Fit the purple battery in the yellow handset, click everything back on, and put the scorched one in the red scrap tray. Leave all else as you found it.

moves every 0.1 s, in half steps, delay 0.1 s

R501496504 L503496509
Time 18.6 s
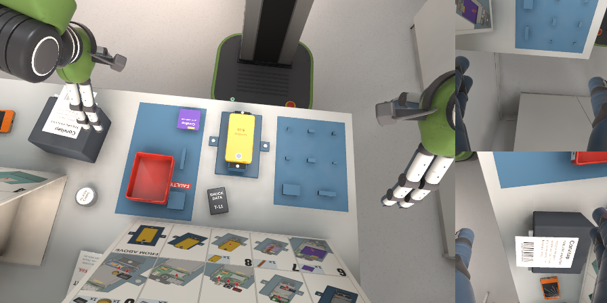C570 R445628327500600500489500401126t500425646i512574647m488574647e474544385 L567599286500600500511500599126t500575645i512426647m488426647e586513347

hold
hold
R503498503
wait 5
R501496502498502501500t500501500i500499500m500499500 L501496508498498501500t500499500i500501500m500501500
R500496494493514505500t500509500i500491500m500491500 L488502507495488498500t500491500i500509500m500509500
R496494484488528509500t500512500i500488500m500488500 L473510508490474497500t500488500i500512500m500512500
R496492478485536512500t500511500i500489500m500489500 L462512507488466496500t500489500i500511500m500511500
R496490478483540512500t500510499i500490499m500490499 L459516511486462497500t500489500i500511500m500511500
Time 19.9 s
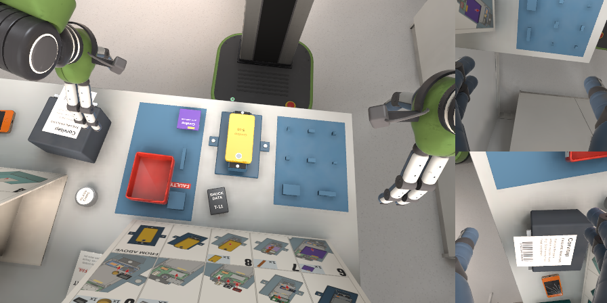C570 R445628325498600497481497402115t500433646i512566647m488566647e475545386 L565600286501600498504502600116t500568646i512434647m488434647e585516349

R497488480484542510500t500511500i500489500m500489500 L459512511486462497500t500489500i500511500m500511500
R498488482486542509500t500511500i500489500m500489500 L460512512489462498500t500489500i500511500m500511500
R500484483486542507500t500512500i500488500m500488500 L460510512489462500500t500489500i500511500m500511500
R501484485486542507500t500511497i500489496m500489496 L458510513489462500500t500489500i500511500m500511500
R502484489487544505500t500511493i500489492m500489492 L459510517492460501500t500497500i500502500m500502500
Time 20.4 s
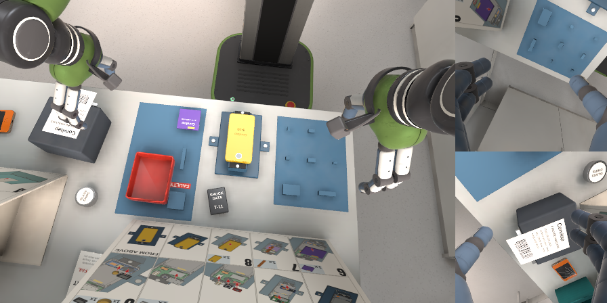C570 R443626320487598488452483414083t500449646i512549647m488549647e475547389 L555604287506599490475512596084t500551646i512450647m488450647e583527357

R503484490488544502500t500506500i500495500m500495500 L458510519492460503500t500484498i500512499m500512499
R504482492490544502500t500517497i500488498m500488498 L458508519492460503500t500499500i500501500m500501500
R506482494492544501500t500504499i500498500m500498500 L457508522495462504500t500484498i500513499m500513499
R509480497493544498500t500513495i500489496m500489496 L458508524495460504500t500503500i500499500m500499500
R509480497492544496500t500519492i500485495m500485495 L460508525498460505500t500503500
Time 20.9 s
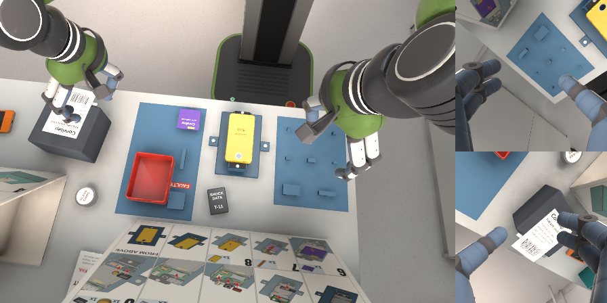C570 R444622317479597486424475439051t500467641i512535642m488534642e476550393 L544606291510599486445517582057t500536645i512462646m488462646e581535364

R512480498494544496500t500494497i500504497m500504497 L459508528498460505500
R513480502494546494500t500495499i500504499m500504499 L457504528498462505500
R518478502495544493500t500491496i500501492m500501492 L458506530498462507500
R518476504497544491500t500494497i500504496m500504496 L457504533501460508500
R520476503498544490500t500492501i500507501m500507501 L457504535501460508500
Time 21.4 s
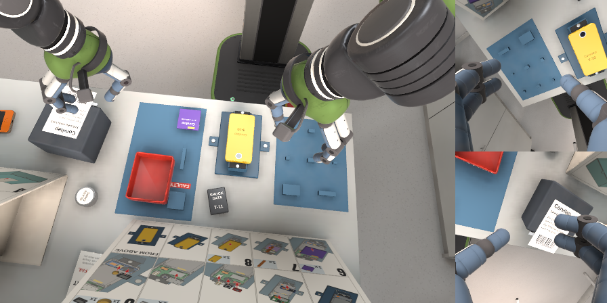C570 R446619316479597489409476467045t500469637i512531638m488531638e477552396 L535608296510599488424516563065t500542645i512459646m488459646e580540370

R524476506498544488500 L455504535503462508500
R527476505499542485500 L454504538503462509500
R530474506501542485500 L454502538504462511500
R532472507502542482500 L455500540506462511500
R535470509502542482500 L455500540506462511500
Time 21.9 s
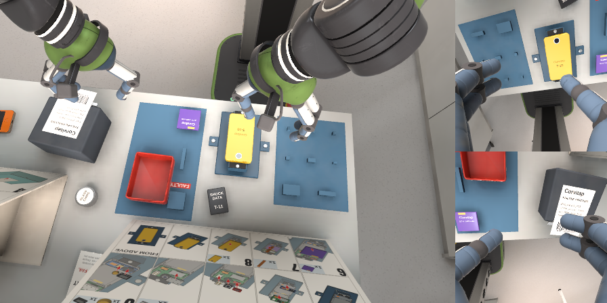C570 R451614317485599495401485500060t500461637i512538638m488538638e478554399 L525609303507599493408509537066t500542645i512459646m488459646e579545377

R537470508503540480500 L454498542508462510500
R537470508503536480500 L456498542509464512500
R526478508503524484500 L469496531505476509500
R515488505
R505496502501504497500
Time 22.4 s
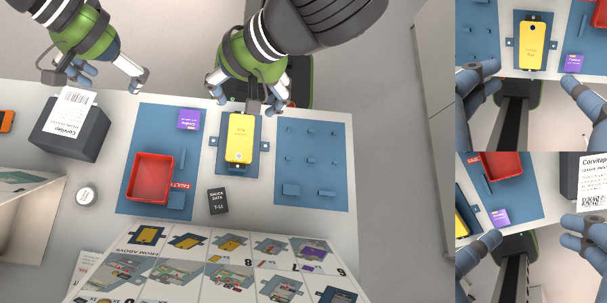C570 R458608319499600500404499528060t500461637i512538638m488538638e479556402 L514609312501600500401501511066t500542645i512459646m488459646e578550384

R503498501
hold
hold
hold
R503496503 L503498503
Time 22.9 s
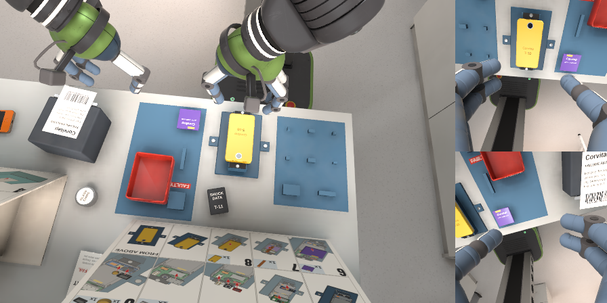C570 R459607319500600500405500530060t500461637i512538638m488538638e479556402 L514609312500600500400500509066t500542645i512459646m488459646e578550384

R504496505 L506496504
hold
hold
hold
L503500501
R503506501e499506496 L501506502e499504496
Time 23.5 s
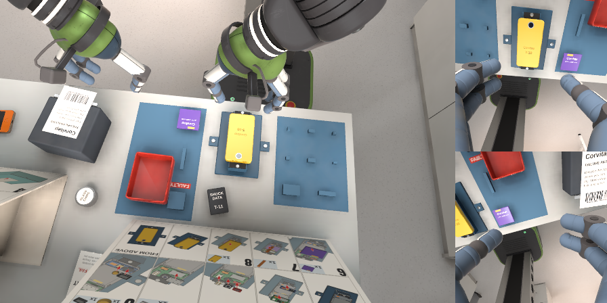C570 R459607319500600500405500530060t500461637i512538638m488538638e479556403 L514609313500600500400500510066t500542645i512459646m488459646e578550384

R503518501e499520496 L501520502e499518496
R503534501e499536498 L503536503e499536496
R503550501e499546498 L503550503e499544496
R501558502e499550498 L503560501e499548496
R501558502e499550498 L503560501e499548496
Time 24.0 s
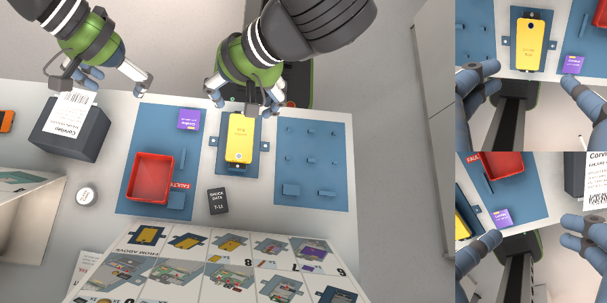C570 R459613319500600500405500530060t500461637i512538638m488538638e479562402 L514615313500600500400500510066t500542645i512459646m488459646e578556384

R501552504e499550498 L503552501e499548496
R503550503e499550498 L503548501e499548496
R503548503e499550498 L503546503e499548496
R503548501e499548496 L501548504e499548496
R503548501e499548496 L501548502e499546496
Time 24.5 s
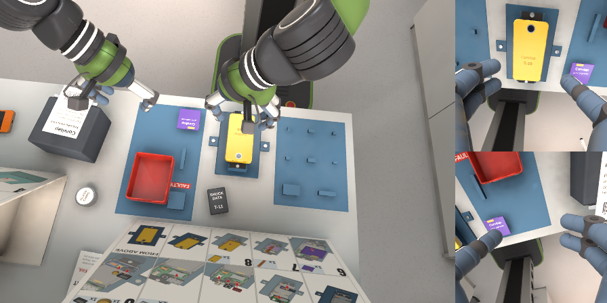C570 R459626319500600500405500530060t500461637i512538638m488538638e479574403 L514628313500600500400500510066t500542645i512459646m488459646e578567384

R503548501e499548496 L501548502e499546496
R503544501e499548498 L503544501e499548496
R503532501e499546496 L503534503e499546496
R503516501e499530496 Le499530496
hold
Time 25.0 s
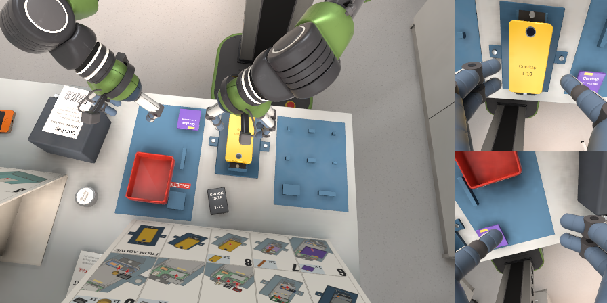C570 R459636319500600500405500530060t500461637i512538638m488538638e479585402 L514638313500600500400500510066t500542645i512459646m488459646e578578384

hold
R501500504
hold
hold
L504516501
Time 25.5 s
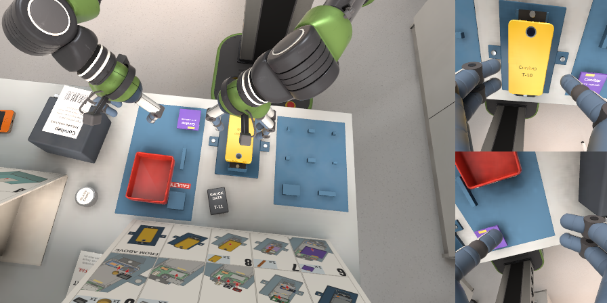C570 R459637319500600500405500530060t500461637i512538638m488538638e479586402 L514639313500600500400500510066t500542645i512459646m488459646e578580384

R503498501 L506532500
L508544499
L506544500
L504542501
L505538502
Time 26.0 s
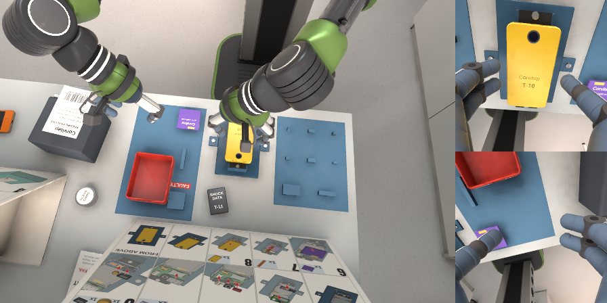C570 R459637319500600500405500530060t500461637i512538638m488538638e479586402 L515647312500600500400500510066t500542645i512459646m488459646e578580384

L503526501500500500500
L503514503
L503504501
hold
hold
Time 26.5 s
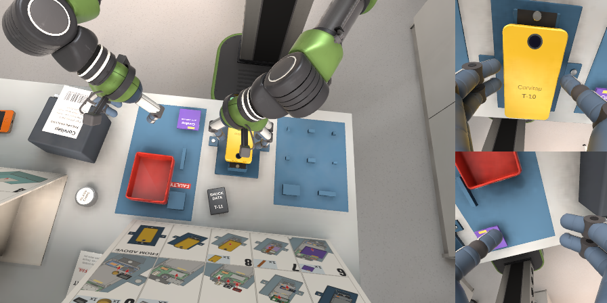C570 R459637319500600500405500530060t500461637i512538638m488538638e479586402 L515652312500600500400500510066t500542645i512459646m488459646e578579383

Lt500496500i500504500m500504500
Lt500495500i500505500m500505500
Lt500495500i500505500m500505500
Lt500495500i500505500m500505500
Lt500495500i500505500m500505500
Lt500499500i500501500m500501500
Lt500485497i500511498m500511498
Lt500471491i500522495m500522495
Lt500461484i500530491m500530491
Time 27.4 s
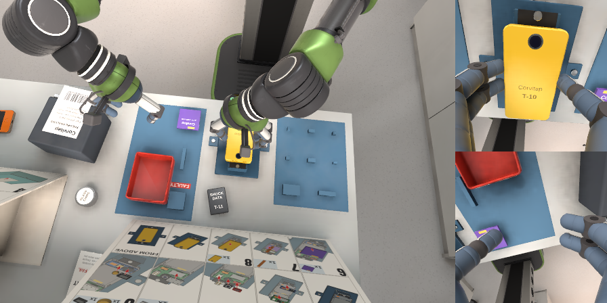C570 R459637319500600500405500530060t500461637i512538638m488538638e479586402 L515652312500600500400500510053t500535645i512465646m488465646e578579383

Lt500463485
Lt500462485i500532491m500532491
Lt500463485
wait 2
Rt500509492i500491492m500491492 L503490501
Rt500512492i500488492m500488492 L505482502
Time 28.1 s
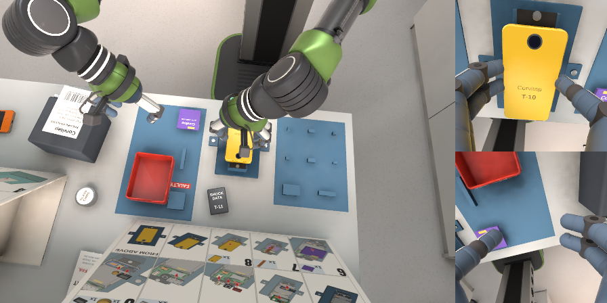C570 R459637319500600500405500530060t500461637i512538638m488538638e479586402 L515652312501600500400501510052t500534644i512465646m488465646e578579383

Rt500511493i500489493m500489493 L513468502501498502500
R507498502t500509498i500491498m500491498 L528464501
R528502501498498501500t500512499i500487499m500487499 L560470495500494500500
R552506498498494501500t500503499i500498500m500498500 L592482494500490500500
R582512498500490500500t500511495i500492497m500492497 L614492493500486500500
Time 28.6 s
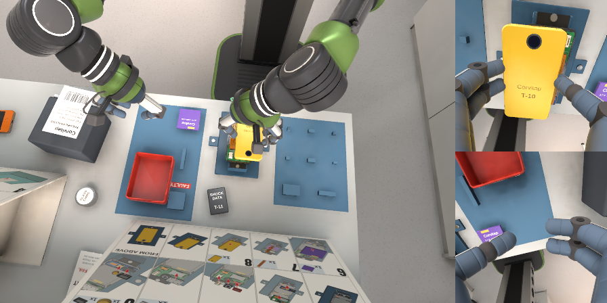C570 R463638319500600500404500528023t500479629i512519631m488519631e481587403 L524646311500600500400500506052t500534644i512465646m488465646e584583386

R603514497499488498500t500505500i500495500m500495500 L621496492500486500500
R613516495499488498500t500509496i500493497m500493497 L621498492500486500500
R615516494499488498500t500500502i500499501m500499501 L621500492500486500500
R615518494499486498500t500504499i500497499m500497499 L621500492502486499500
R615516494499486498500t500509495i500492497m500492497 L616500492501486497500
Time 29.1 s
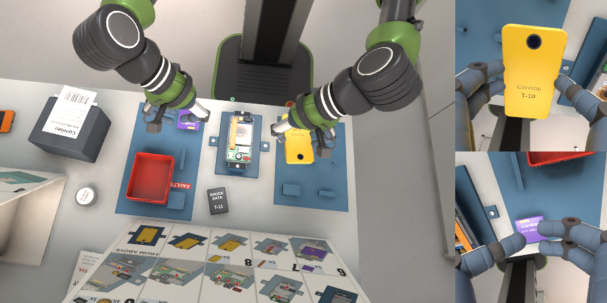C570 R487641317501600500402501519011t500486628i512514629m488514629e489589405 L551645309499600500400499495052t500534644i512465646m488465646e596589393

R615518494499486498500t500501500i500499500m500499500 L604498492499488498500
R611520496499488498500t500496503i500502502m500502502 L585498495499490498500
R590530497499490498500t500493505 L552498498
R566536500
R536528500499496498500 L505500502
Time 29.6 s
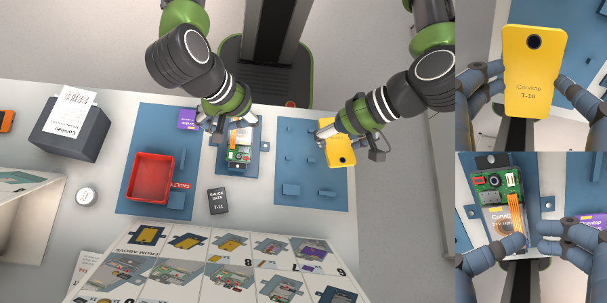C570 R509647316501600500401501511011t500485629i512514630m488514630e496589404 L567645308500600500401500489052t500534644i512465646m488465646e601591395

hold
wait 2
L501498502
hold
hold
R498500501 L498498501
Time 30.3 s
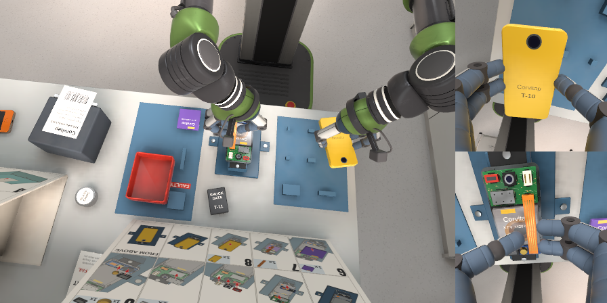C570 R511649316502600500400502510012t500485629i512514630m488514630e496589404 L568645308500600500401500489052t500534644i512465646m488465646e601591395

hold
hold
hold
R501506504
R502514506
R500518506 Lt500464487i500533490m500533490
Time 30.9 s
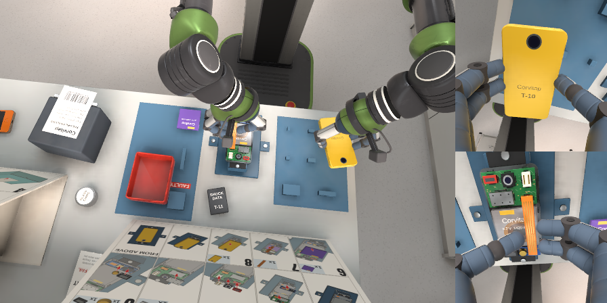C570 R511650316502600500400502510012t500485629i512514630m488514630e496589404 L567645308500600500401500489052t500534644i512465646m488465646e601591395

R499518504
R499512503
R501508502
hold
hold
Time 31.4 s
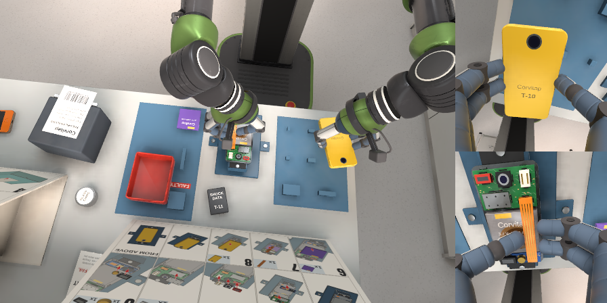C570 R511654316502600500400502510012t500485629i512514630m488514630e496589404 L567645308500600500401500489052t500534644i512465646m488465646e601591395

hold
Rt500505500i500495500m500495500
hold
Rt500505500
Rt500505500i500495500m500495500
Rt500504498i500497499m500497499
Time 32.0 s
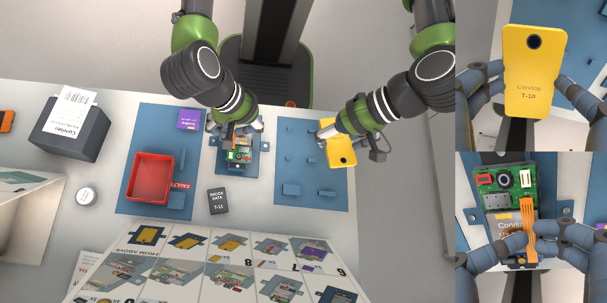C570 R511653316502600500400502510003t500489630i512510631m488510631e496589404 L567645308500600500401500489052t500534644i512465646m488465646e601591395

Rt500512491i500491494m500491494
R501502502t500518484i500485489m500485489
Rt500520482i500483488m500483488
Rt500521482i500482488m500482488
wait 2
R501498502
R501494502
R501492502
R501490502
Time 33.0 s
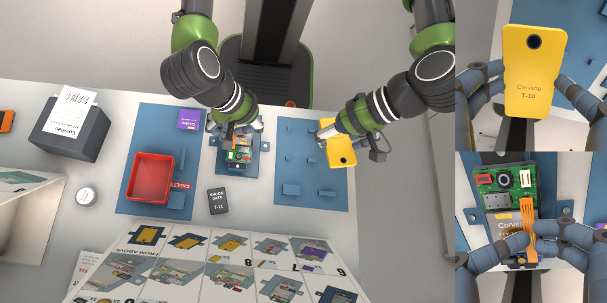C570 R511653316502600500400502510003t500490629i512510631m488510631e496589404 L567645308500600500401500489052t500534644i512465646m488465646e601591395

R501486502
R495486504
R474482505
R447482506
R418490508
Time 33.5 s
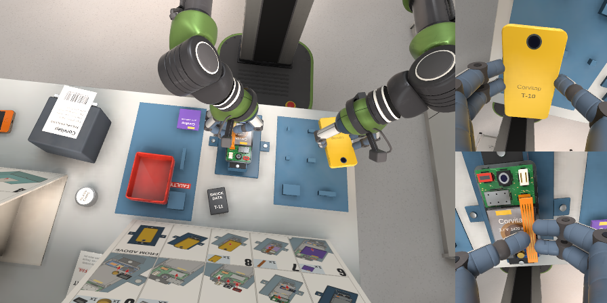C570 R509650316502600500400502510003t500490629i512510631m488510631e495590405 L567645308500600500401500489052t500534644i512465646m488465646e601591395

R396500512
R382506515
R380508514
R380508514
R381512513
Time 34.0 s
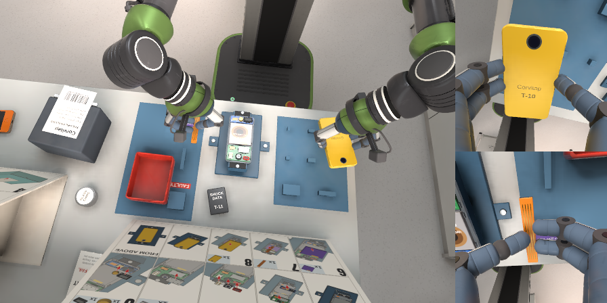C570 R487651318502600500400502510003t500490629i512510631m488510631e489589404 L567645308500600500401500489052t500534644i512465646m488465646e601591395

R394528513
R412544511
R445552507
R474548505
R495532504
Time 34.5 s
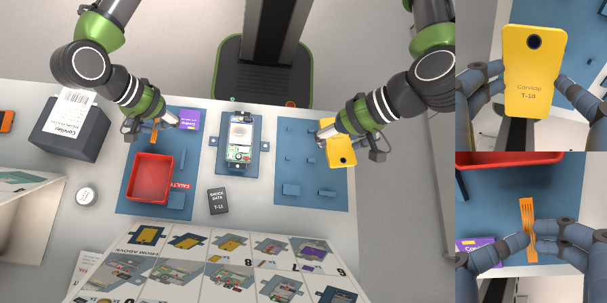C570 R465659320502600500400502510003t500490629i512510631m488510631e479585400 L567645308500600500401500489052t500534644i512465646m488465646e601591395

R501514502t500516487i500486491m500486491
Rt500506496i500495497m500495497
R501498502498500501500t500499500i500501500m500501500
R501498502t500498500i500502500m500502500
Rt500496500i500504500m500504500
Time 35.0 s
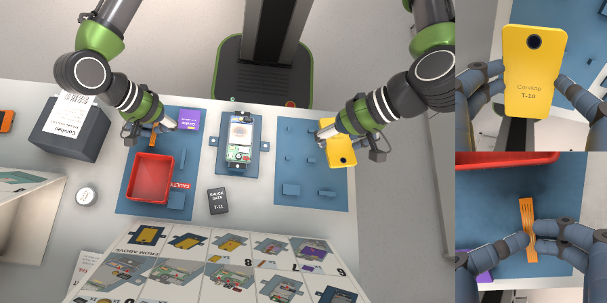C570 R464662321502600499400502510003t500490629i512510631m488510631e479585400 L567645308500600500401500489052t500534644i512465646m488465646e601591395

Rt500495500i500504500m500504500
hold
hold
Rt500499501
hold
hold
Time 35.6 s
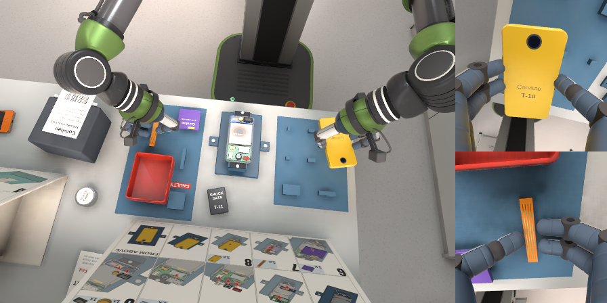C570 R464662321502600499400502510012t500485629i512514631m488514631e479585400 L567645308500600500401500489052t500534644i512465646m488465646e601591395

R503470501t500492500i500508500m500508500
R509444501t500483500i500517500m500517500
R540434498t500485500
R577444495
R608462493501500502500
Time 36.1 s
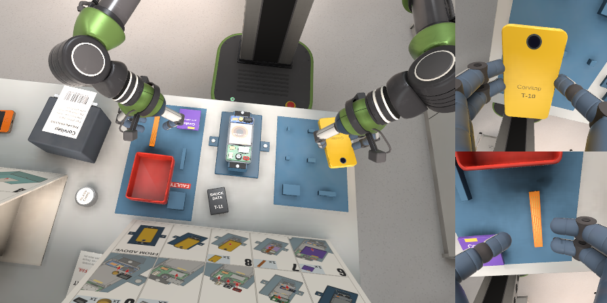C570 R468654320502600499400502510041t500470630i512529631m488529631e481586402 L567645308500600500401500489052t500534644i512465646m488465646e601591395

R620478491
R626488488
R626490490500500500500
R626490490
R623492492500500500500
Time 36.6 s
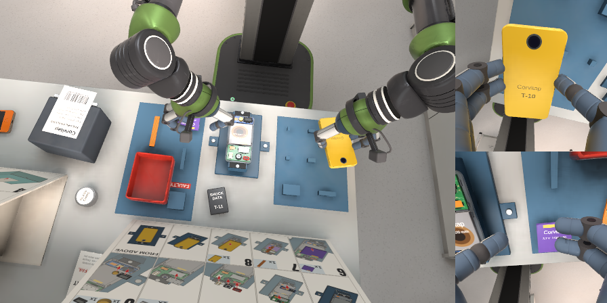C570 R495650317500600500400500510046t500468630i512531631m488531631e491589405 L567645308500600500401500489052t500534644i512465646m488465646e601591395

R610498492
R589504493500500500500
R554504495
hold
hold
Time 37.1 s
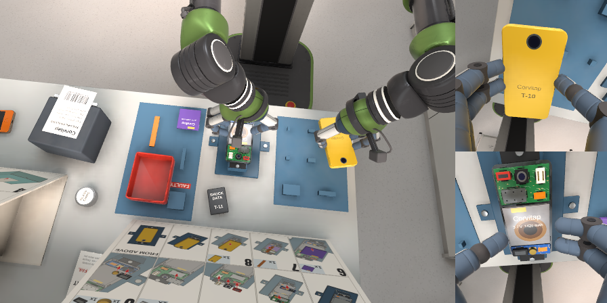C570 R515650316500600500400500510046t500468630i512531631m488531631e498589404 L567645308500600500401500489052t500534644i512465646m488465646e601591395

R501498502
hold
R501500502
R501508502
R501516502
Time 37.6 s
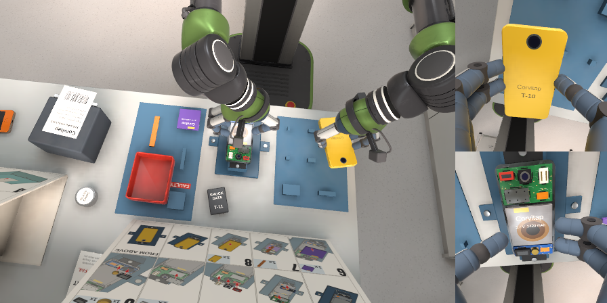C570 R515650316500600500400500510046t500468630i512531631m488531631e498589404 L567645308500600500401500489052t500534644i512465646m488465646e601591395

R499520503
R499518503
R499514503
R501508502
hold
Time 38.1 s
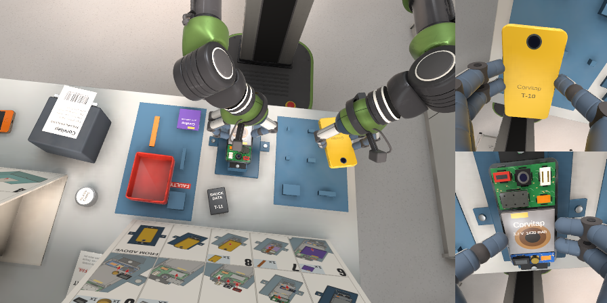C570 R515654316500600500400500510046t500468630i512531631m488531631e498589404 L567645308500600500401500489052t500534644i512465646m488465646e601591395

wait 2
Rt500505500i500495500m500495500
hold
Rt500501500i500495500m500498500
Rt500503498i500498499m500498499
Rt500503498 Lt500465488i500533489m500533489
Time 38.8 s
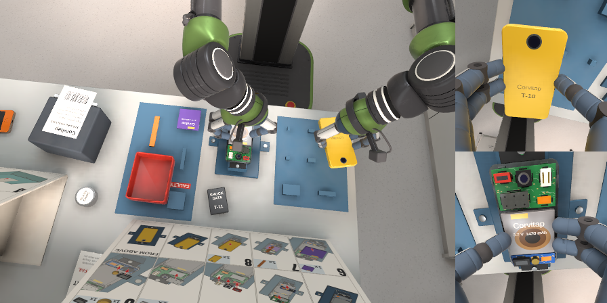C570 R515654316500600500400500510040t500471630i512528631m488528631e498589404 L567645308500600500401500489052t500534644i512465646m488465646e601590395

Rt500506498i500496498m500496498
Rm500495499
Rt500506498i500495498
Ri500494498m500494498
Rt500507497
R501496502
R501488502
R491480499500504500500t500509497i500492498m500492498
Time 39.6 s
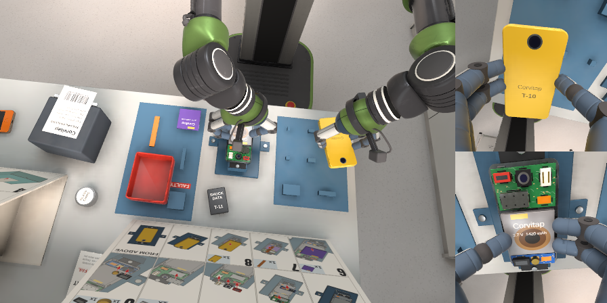C570 R515654316500600500400500510039t500472629i512529631m488529631e498589404 L567645308500600500401500489052t500534645i512465646m488465646e601591395

R475474490501514502500
R456476480503526503500t500510496i500491497m500491497
R440484471504536505500
R430492466504542505500t500512495
R426498465503544508500
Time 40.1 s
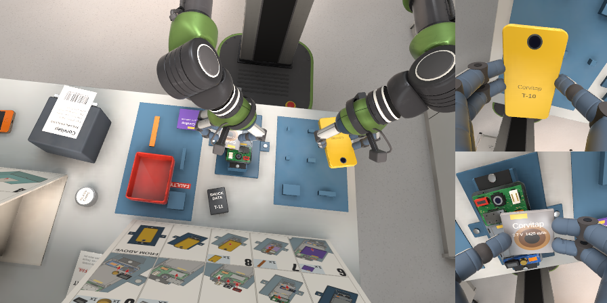C570 R507650311498600502404498526039t500472629i512528631m488528631e496588402 L567645308500600500401500489052t500534645i512465646m488465646e601591395

R425498463503546508500
R423498464503546508500
R423496464503546508500
R423496464503546508500
R423498464505546507500
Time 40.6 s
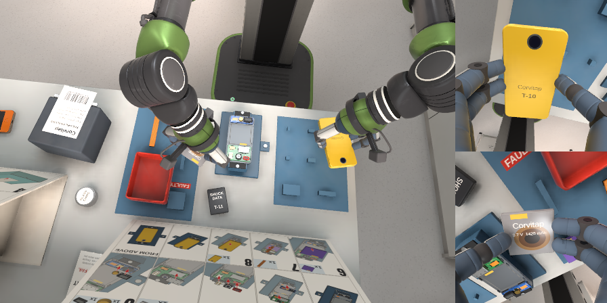C570 R488650302494600507421491561039t500472629i512528631m488528631e491584394 L567645308500600500401500489052t500534645i512465646m488465646e601591395

R423498464504546505500
R425498463502544506500
R426498465503544508500
R433502469503540508500
R444512474502534506500
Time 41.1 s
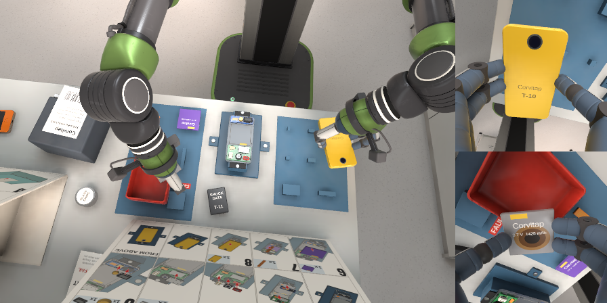C570 R471650294494599513447486584039t500472629i512528631m488528631e485577385 L567645308500600500401500489052t500534645i512465646m488465646e601591395

R460516483501522504500
R478510493499512503500
hold
hold
R503496501
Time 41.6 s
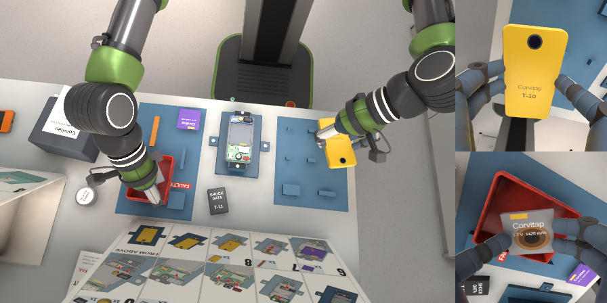C570 R466653291493599514456485589039t500472629i512528631m488528631e482573381 L567645308500600500401500489052t500534645i512465646m488465646e601591395

hold
hold
R501506502503500501500
R501516504
R501528504
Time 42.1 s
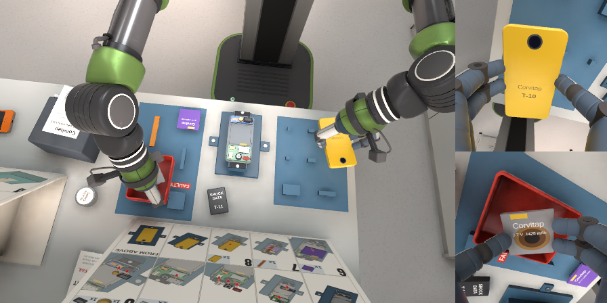C570 R466653291493599514457484589039t500472629i512528631m488528631e483573381 L567645308500600500401500489052t500534645i512465646m488465646e601591395

R501536504
R501530504
R501516502t500509496i500493497m500493497
Rt500503499i500498499m500497499
Rt500499500i500501500m500501500
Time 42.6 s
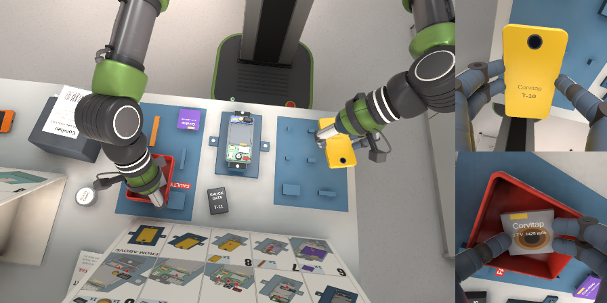C570 R466660291493599515457484589039t500472629i512528631m488528631e482569377 L567645308500600500401500489052t500534645i512465646m488465646e601591395

R501498504t500498500i500502500m500502500
Rt500497500i500503500m500503500
hold
hold
Rt500498500
Rt500498500
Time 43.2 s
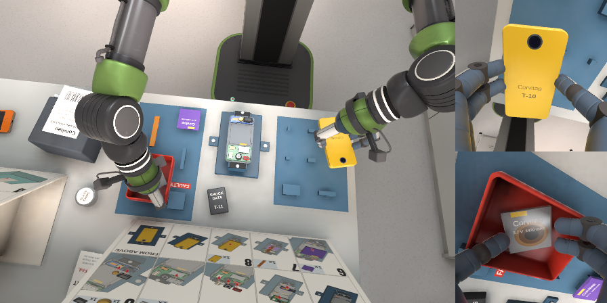C570 R466660291493599514456484589044t500470629i512531631m488531631e482569377 L567645308500600500401500489052t500534645i512465646m488465646e601591395

Rt500498500
Rt500498501
Rt500498501
Rt500498501
hold
R501494502
R501472502
R504452505500498500500
R512454521499488498500
R520468537499476496500
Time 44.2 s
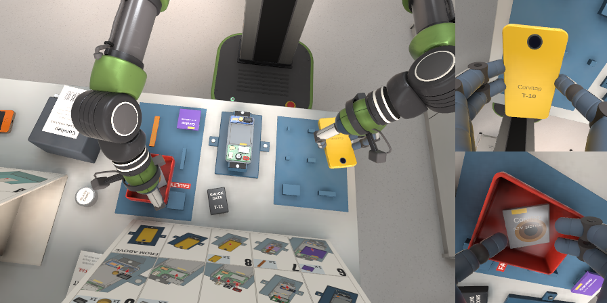C570 R466656291493599514456484588046t500468630i512531631m488531631e482571379 L567645308500600500401500489052t500534645i512465646m488465646e601591395

R525484551498464494500t500501500
R526492554496458495500
R528498554495456493500
R529500556497456492500
R529500556497456492500
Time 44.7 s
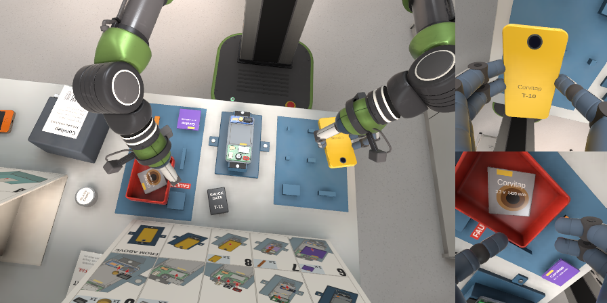C570 R471652301493599510434488575046t500468630i512531631m488531631e485581392 L567645308500600500401500489052t500534645i512465646m488465646e601591395

R529498557498454494500
R529498557496454495500
R529498557498456494500
R529498557497456492500
R529500556497456492500
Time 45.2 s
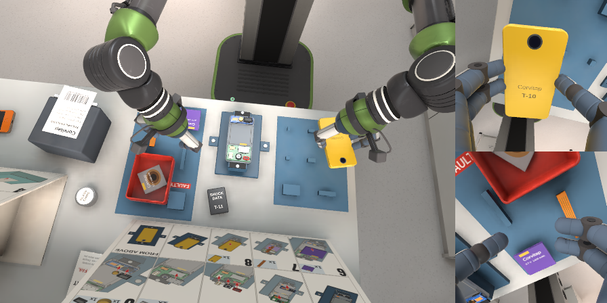C570 R478652314495600504411494544046t500468630i512531631m488531631e488589404 L567645308500600500401500489052t500534645i512465646m488465646e601591395

R528502554497456492500
R526504548497458492500
R522512543498464494500
R517522536499474496500
R513518523499486498500
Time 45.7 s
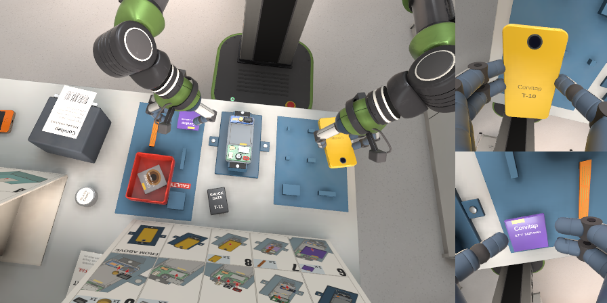C570 R483653324499600501401499516046t500468630i512531631m488531631e489591410 L567645308500600500401500489052t500534645i512465646m488465646e601590395

R507510512
R504502505500498500500
R501500502
hold
R501500502
R501508504
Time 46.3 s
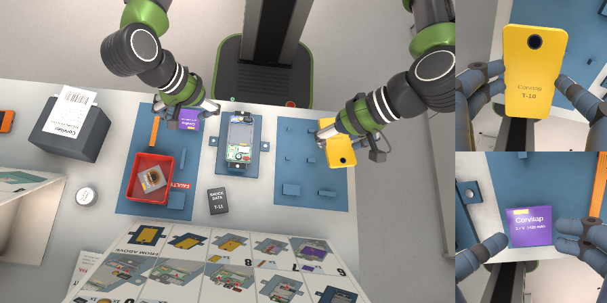C570 R485656327500600500400500510046t500468630i512531631m488531631e490592412 L567645308500600500401500489052t500534645i512465646m488465646e601590395

R500516506
R500520506
R499518504
R501514502
R500508500
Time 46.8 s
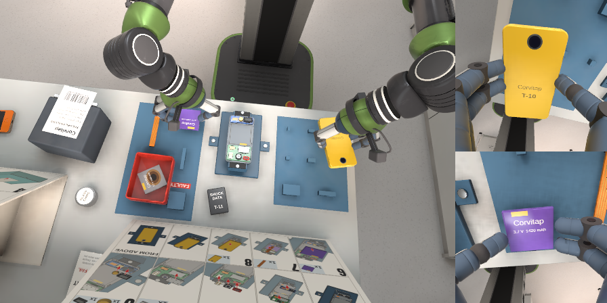C570 R485659328500600500400500510046t500468630i512531631m488531631e490592412 L567645308500600500401500489052t500534645i512465646m488465646e601590395

hold
hold
Rt500499500
Rt500500499i500495500m500495500
Rt500501500
Rt500501500i500495500m500495500
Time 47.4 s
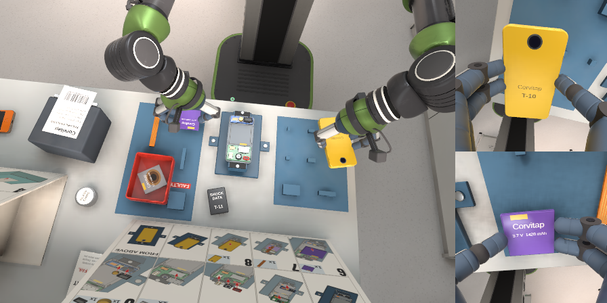C570 R485660327500600500400500510044t500468629i512529631m488529631e490592412 L567645308500600500401500489052t500534645i512465646m488465646e601590395

Rt500502500i500499500m500499500
Rt500504499i500498499m500498499
Rt500505499i500497499m500497499
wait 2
R503494501t500503499i500496499m500496499
R503482501t500504499
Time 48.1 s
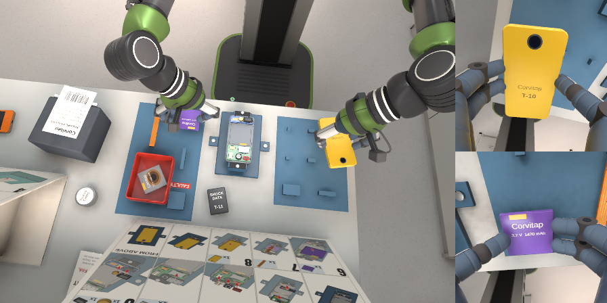C570 R485660327500600500400500510039t500471629i512527631m488527631e490592412 L567645308500600500401500489052t500534645i512465646m488465646e601590395

R510452498
R523430494t500506498i500495499m500495499
R556436480502500499500
R590462467506500498500t500508497i500494498m500494498
R614484457508500499500
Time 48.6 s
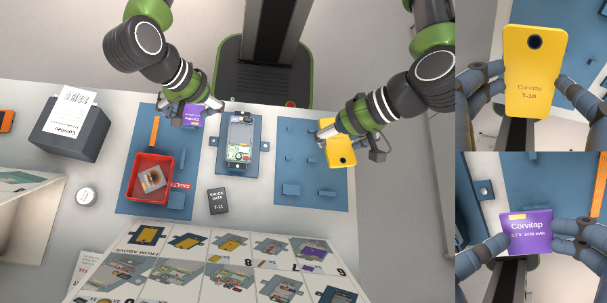C570 R489651326500600500400500510039t500471629i512527631m488527631e491592412 L567645308500600500401500489052t500534645i512465646m488465646e601590395

R618496455510500498500
R603508461508498499500t500510496i500493497m500493497
R581518471
R548516485502500499500t500511496i500492497m500492497
hold
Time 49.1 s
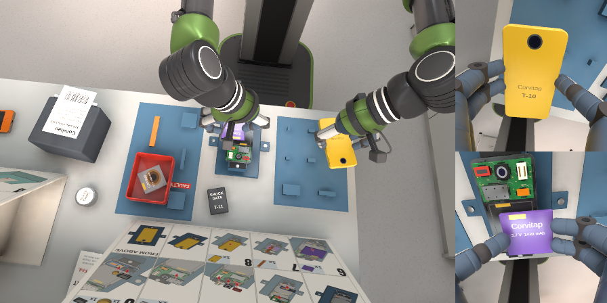C570 R512651317500600507400499509039t500471629i512527631m488527631e497588401 L567645308500600500401500489052t500534645i512465646m488465646e601591395

R504500501t500512495i500491497m500491497
hold
hold
R499504503497500497500
R499508503
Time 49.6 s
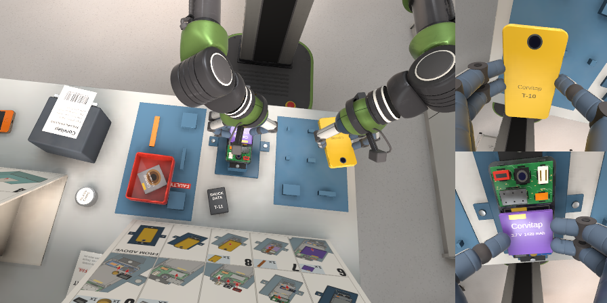C570 R515652316500600507400500509039t500471629i512527631m488527631e498587400 L567645308500600500401500489052t500534645i512465646m488465646e601591395

R499510503
R498508501
R499504498
R499500496497500499500
R499502498492500501500
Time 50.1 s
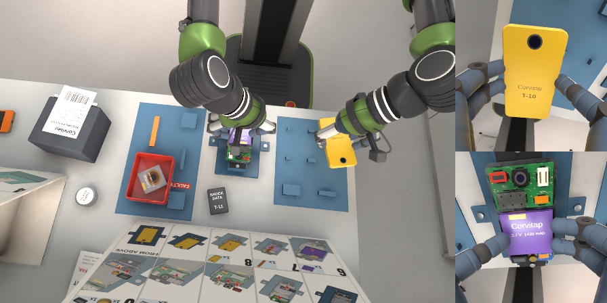C570 R515654316502600506400501509039t500471629i512527631m488527631e497587400 L567645308500600500401500489052t500534645i512465646m488465646e601591395

R501504502487500500500
R501502502487500500500
R501502502t500509496i500493497m500493497
Rt500503499i500497499m500497499
Rt500499500i500501500m500501500
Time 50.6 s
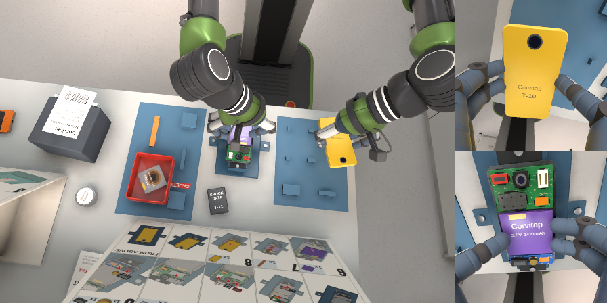C570 R515654315501600499400502509039t500471629i512527631m488527631e497589403 L567645308500600500401500489052t500534645i512465646m488465646e601590395

Rt500498500i500502500m500502500
Rt500497500i500503500m500503500
hold
Rt500497501i500502500
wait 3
R488482502t500508500i500491500m500492500
R472468504t500509500i500488500m500488500
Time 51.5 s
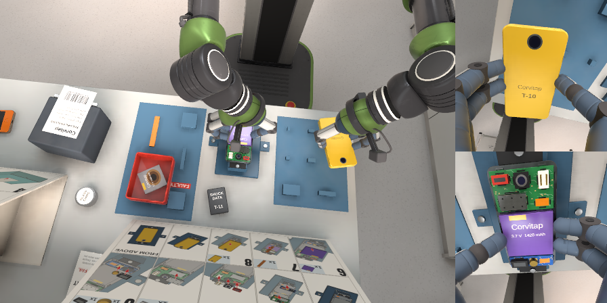C570 R515654315502600499400502509045t500467630i512530631m488529631e497589404 L567645308500600500401500489052t500534645i512465646m488465646e601591395

R435468509t500499500i500488500m500488500
R403482514499500498500t500502499i500499499m500499499
R380494516501500496500t500507498i500498499m500498499
R374498516501500496500t500509500i500496500m500496500
R371498515501500496500t500511501i500496501m500496501
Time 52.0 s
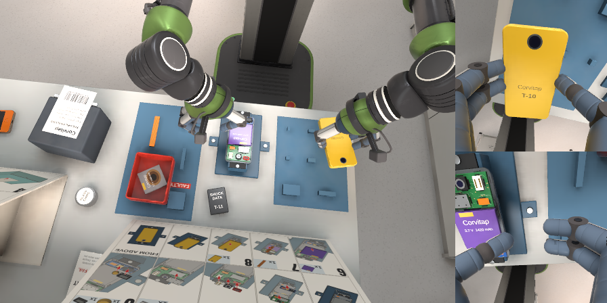C570 R496650317504600499401504509026t500476628i512520630m488520630e493589405 L567645308500600500401500489052t500534645i512465646m488465646e601591395

R374500516501500496500t500504501i500496500m500496500
R376506515t500504500i500498500m500498500
R385516516501500496500t500503498i500496499m500496499
R413536512t500502500i500499500m500499500
R448554508500500500500t500503498i500497499m500497499
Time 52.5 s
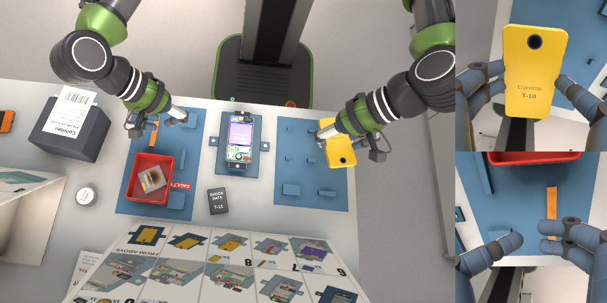C570 R469652320508600499401508509013t500484629i512514630m488514630e482587402 L567645308500600500401500489052t500534645i512465646m488465646e601591395

R478544504t500500501i500501500m500501500
hold
hold
hold
hold
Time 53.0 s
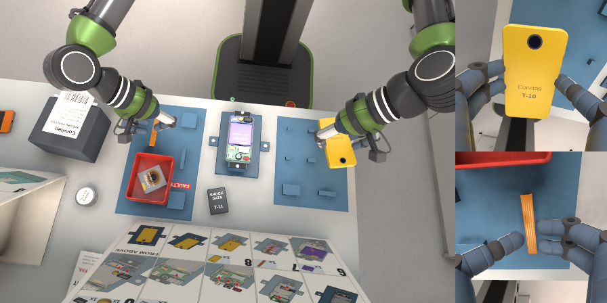C570 R464659321507600499401507509013t500484629i512514630m488514630e478585399 L567645308500600500401500489052t500534645i512465646m488465646e601591395

hold
R503508501
R503516503
R503520503
R503516501
R503512501
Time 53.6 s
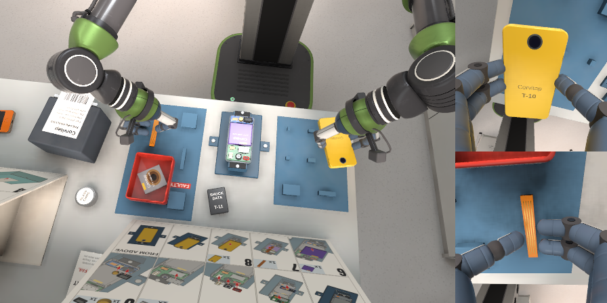C570 R464662321507600499401507509013t500484629i512515630m488515630e478584399 L567645308500600500401500489052t500534645i512465646m488465646e601591395

R503508501
hold
R501500502
hold
Rt500505500i500496500m500496500
hold
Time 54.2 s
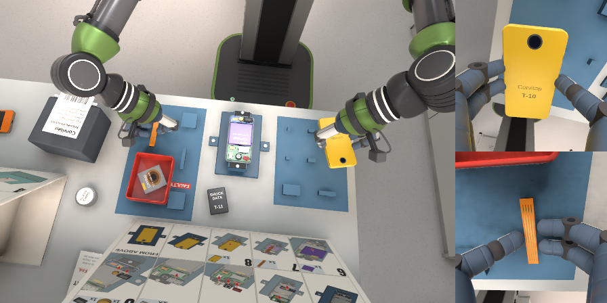C570 R465663321507600499401507509013t500484629i512515630m488515630e478584398 L567645308500600500401500489052t500534645i512465646m488465646e601591395

Rt500505500i500495500m500495500
Ri500495500m500495500
Rt500503498i500498499m500498499
hold
Rt500505497i500497498m500497498
Rt500504499
Rt500503499
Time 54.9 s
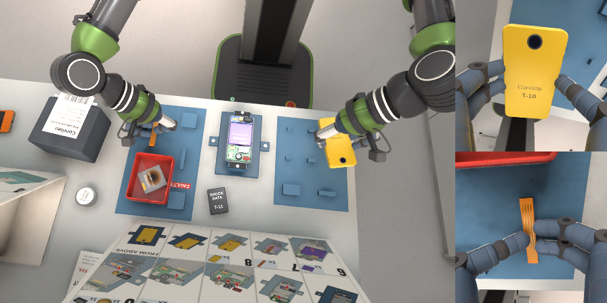C570 R464663321507600499401507509003t500490628i512511630m488511630e478584398 L567645308500600500401500489052t500534645i512465646m488465646e601590395

Rt500504499
Rt500504498i500496498m500496498
hold
R501494502t500505497i500495498m500495498
R501486502
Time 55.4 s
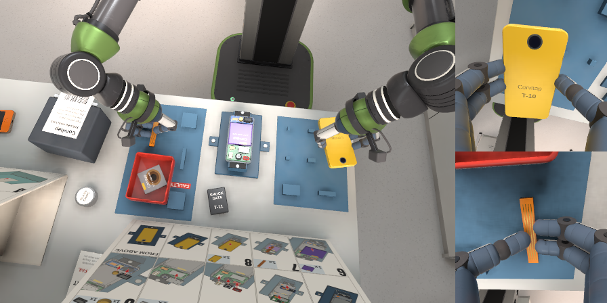C570 R465663321507600499401507509003t500491629i512511630m488511630e478584398 L567645308500600500401500489052t500534645i512465646m488465646e601590395

R503462501
R507434502t500507496i500494497m500494497
R528422501
R561436497
R592460494t500509494i500493496m500493496
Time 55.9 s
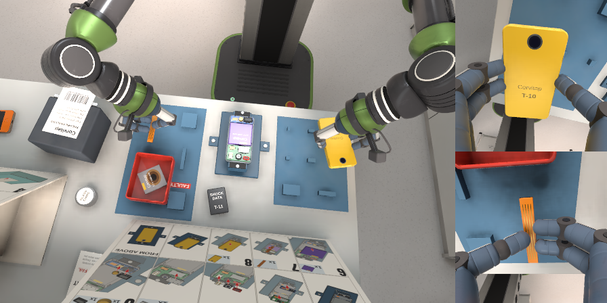C570 R466654320507600499401507509003t500490629i512510631m488510631e479586401 L567645308500600500401500489052t500534645i512465646m488465646e601591395

R609480490
R616492490
R616498490t500510493i500492495m500492495
R616500490
R616500490
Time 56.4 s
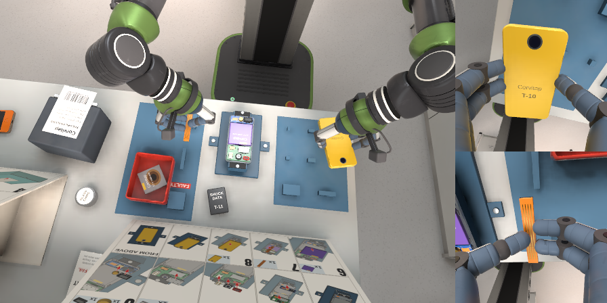C570 R489649318507600499401507509003t500490629i512510631m488510631e488589404 L567645308500600500401500489052t500534645i512465646m488465646e601591395

R605504492t500512492i500491495m500491495
R587514494
R559518498
R530512500t500513490i500490494m500490494
hold
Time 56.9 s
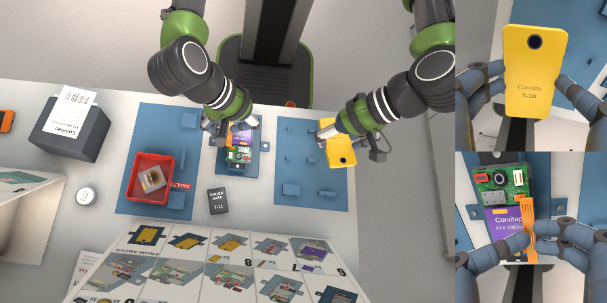C570 R511651316507600500401507509003t500490629i512510630m488510630e496589404 L567645308500600500401500489052t500534645i512465646m488465646e601591395

R501500502
Rt500514490i500489494m500488494
Rt500515489i500488493m500488493
R499500503
R499504503
R497508503t500516487i500487492m500487492
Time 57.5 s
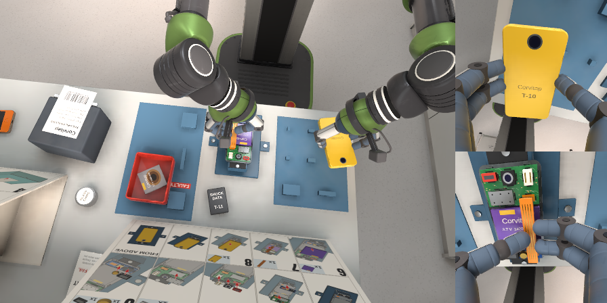C570 R511652316507600499401507509003t500491629i512510630m488510630e496589404 L567645308500600500401500489052t500534645i512465646m488465646e601591395

R499510503
R500508500
R502506499t500517486i500486492m500486492
R502508499
R501514502t500518485i500485491m500485491
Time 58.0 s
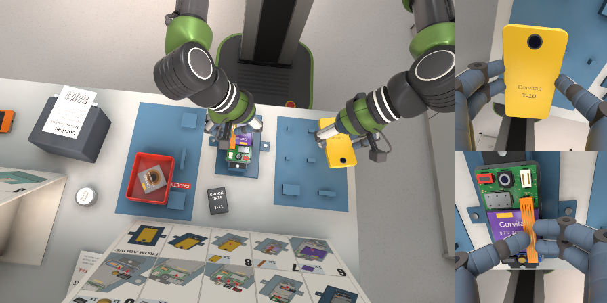C570 R511653316507600499401507509003t500491629i512511630m488511630e495589404 L567645308500600500401500489052t500534645i512465646m488465646e601590395

R501518502
R499518503500502500500
R499510503
R499498503t500519485i500484490m500484490
R499494503
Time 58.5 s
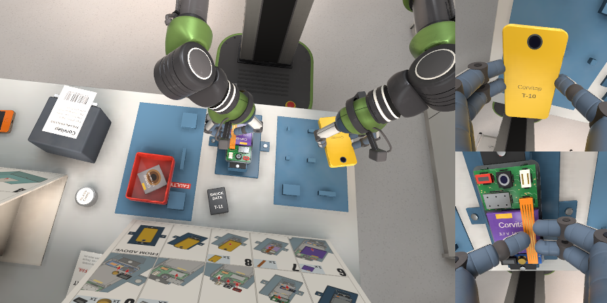C570 R511654316507600499401507510003t500490628i512510630m488510630e495589404 L567645308500600500401500489052t500534645i512465646m488465646e601590395

R501492502t500520484i500483490m500483490
hold
hold
R501494502t500517488i500487492m500487492
Rt500506497i500495498m500495498
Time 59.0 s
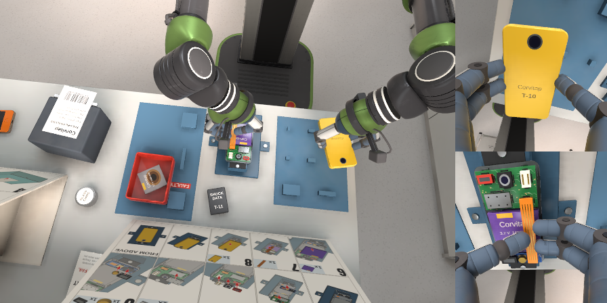C570 R511653316507600499401507510003t500490628i512510630m488510630e496590405 L567645308500600500401500489052t500534645i512465646m488465646e601591395

Rt500499500i500501500m500501500
Rt500498500i500502500m500502500
Rt500496500i500504500m500504500
hold
Rt500497500
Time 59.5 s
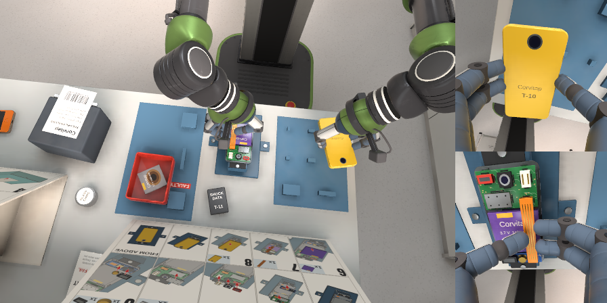C570 R511653316507600499401507510006t500488628i512512630m488512630e495589404 L567645308500600500401500489052t500534645i512465646m488465646e601591395

Rt500498501
R499494503m500501500
R498472501t500499501
R490448502t500495500i500504500m500504500 L496498501
R457444505501504502500t500487500i500513500m500512500 L474498505500502500500
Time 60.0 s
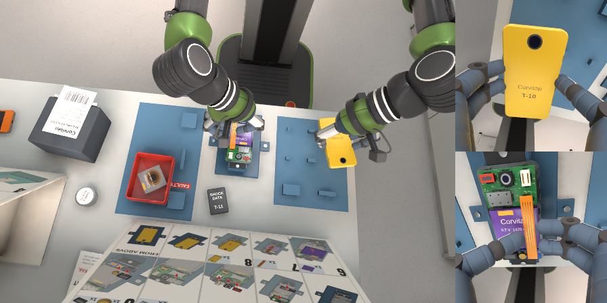C570 R511650316507600499401507510012t500485629i512514631m488514631e495590405 L567645308500600500401500489052t500534645i512465646m488465646e601591395

R420452508501510502500t500484500i500516500m500516500 L447498506500506500500
R393468509501512504500 L418498509500510500500
R381478507501514504500m500507500 L397498510502512499500
R379482508502514506500 L386498509502512499500
R379484508502514506500 L383498511502512499500
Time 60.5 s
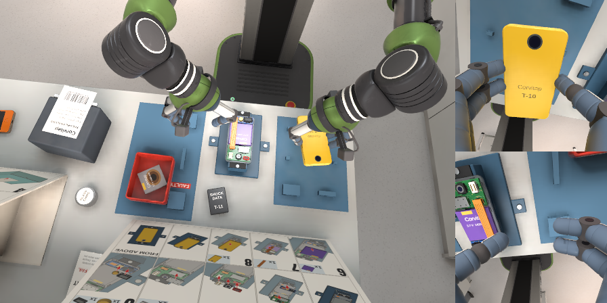C570 R491642317505600499402505518044t500469630i512530631m488530631e491590406 L552645309501600501400501495052t500534645i512465646m488465646e597589393

R379484508502514506500 L385498512500514500500
R384484508502514506500 L385498512500514500500
R395484508500514506500 L385498512501514502500
R414486508500510506500 L389500511503512501500
R446490505 L412512509501510502500
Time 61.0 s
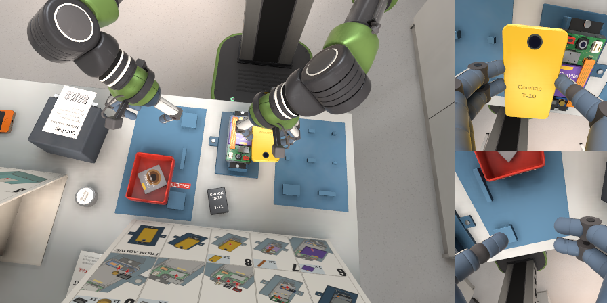C570 R465639318502600499404502528045t500468630i512530631m488530631e482588404 L526645311502600502400502505052t500534645i512465646m488465646e585583386

R477496502501502502500 L439522507500508500500
L470520506
L489510504
hold
hold
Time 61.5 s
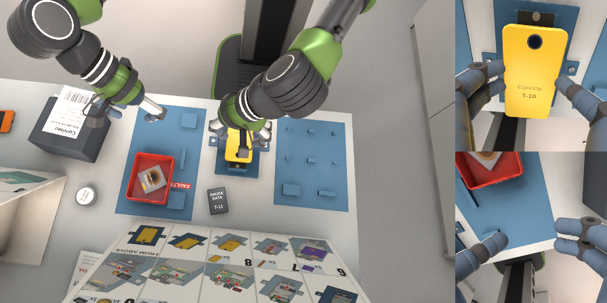C570 R460638318500600500405501530045t500468630i512530631m488530631e480587403 L515649312502600503400502509052t500534645i512465646m488465646e577578381

hold
L504504505501500502500
L506508504
L506510504
L505508502
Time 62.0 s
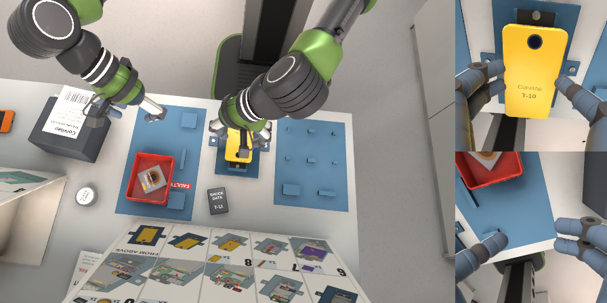C570 R460638318500600500405500530045t500468630i512530631m488530631e480587403 L515650312501600503400501509052t500534645i512465646m488465646e577578381

L501506502
L500506500
L500516500
L503528501
L503528503
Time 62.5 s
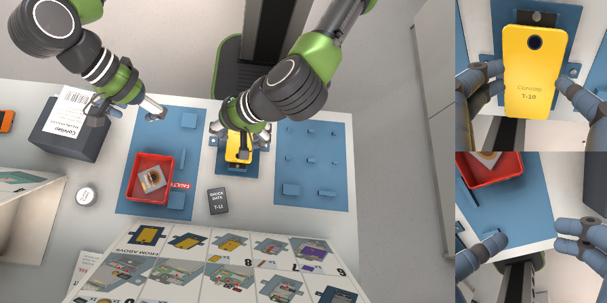C570 R460638319500600500405500530045t500468630i512530631m488530631e480586403 L515652312501600503400501509051t500534645i512465646m488465646e577577380

L503524503t500462485i500531492m500531492
L503508503
R499500498 L503492503
L503490503
hold
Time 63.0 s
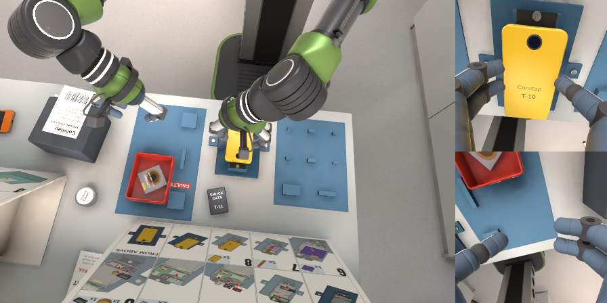C570 R460639318500600500405500530045t500468630i512530631m488530631e479587402 L515651312502600503400501510052t500534644i512465646m488465646e577578381

hold
hold
hold
Lt500471490i500524494m500524494
Lt500490498i500508499m500508499
Lt500501500i500499500m500499500
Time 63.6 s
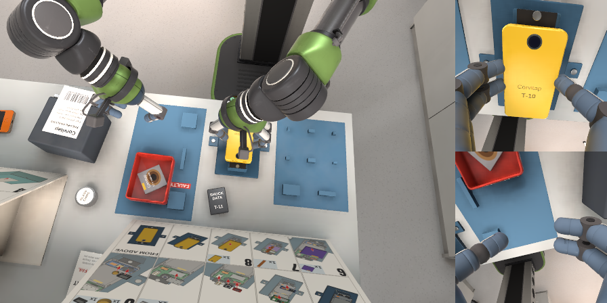C570 R460638318500600500405500530045t500468630i512530631m488530631e480587403 L515651312502600503400501509052t500534644i512465646m488465646e577578381

Lt500502500i500498500m500498500
Lt500503500i500497500m500497500
hold
Li500498500m500498500
Lt500501500i500499500m500499500
L503494501t500504501i500496500m500497500
R503498501 L505470502t500511501i500491500m500491500
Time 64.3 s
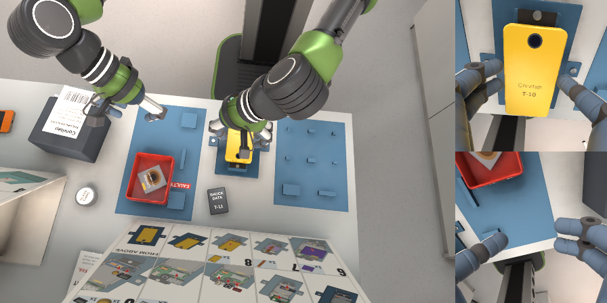C570 R460638319500600500405500530045t500468630i512530631m488530631e480587403 L515651312501600503400501509060t500538645i512461647m488461647e577578381

L511442502
L535420502498488501500
L558410502496478501500
L569418503496474501500
L563430503496476501500
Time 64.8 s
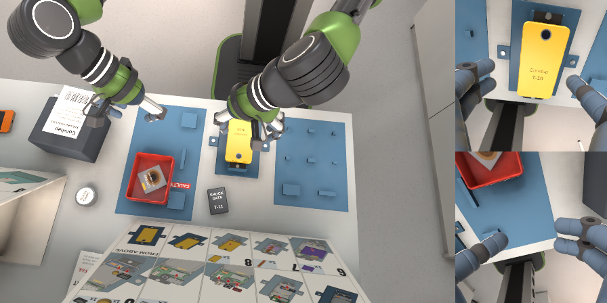C570 R460638319501600500405501530045t500468630i512530631m488530631e480587403 L521636312500600501400500501079t500549646i512453647m488453647e583584387

L541456502498484501500
hold
hold
hold
hold
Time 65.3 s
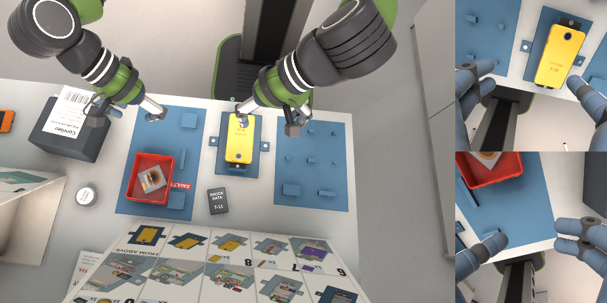C570 R460638319500600500405500530045t500468630i512530631m488530631e480587403 L528629312500600500400500492079t500549646i512453647m488453647e586585389

hold
L503498503
hold
hold
hold
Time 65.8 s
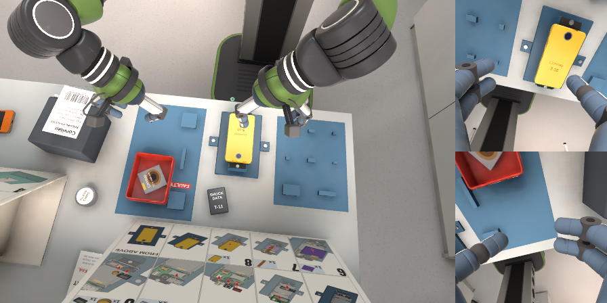C570 R460638319500600500405500530045t500468630i512530631m488530631e480587403 L528629312500600500400500492079t500549646i512453647m488453647e586585390

hold
hold
hold
hold
hold
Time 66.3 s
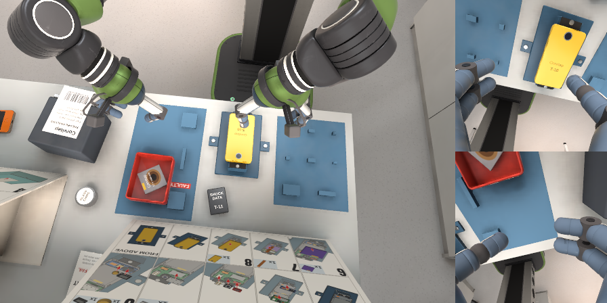C570 R460638319500600500405500530045t500468630i512530631m488530631e480587403 L528629312500600500400500492079t500549646i512453647m488453647e586585390

done
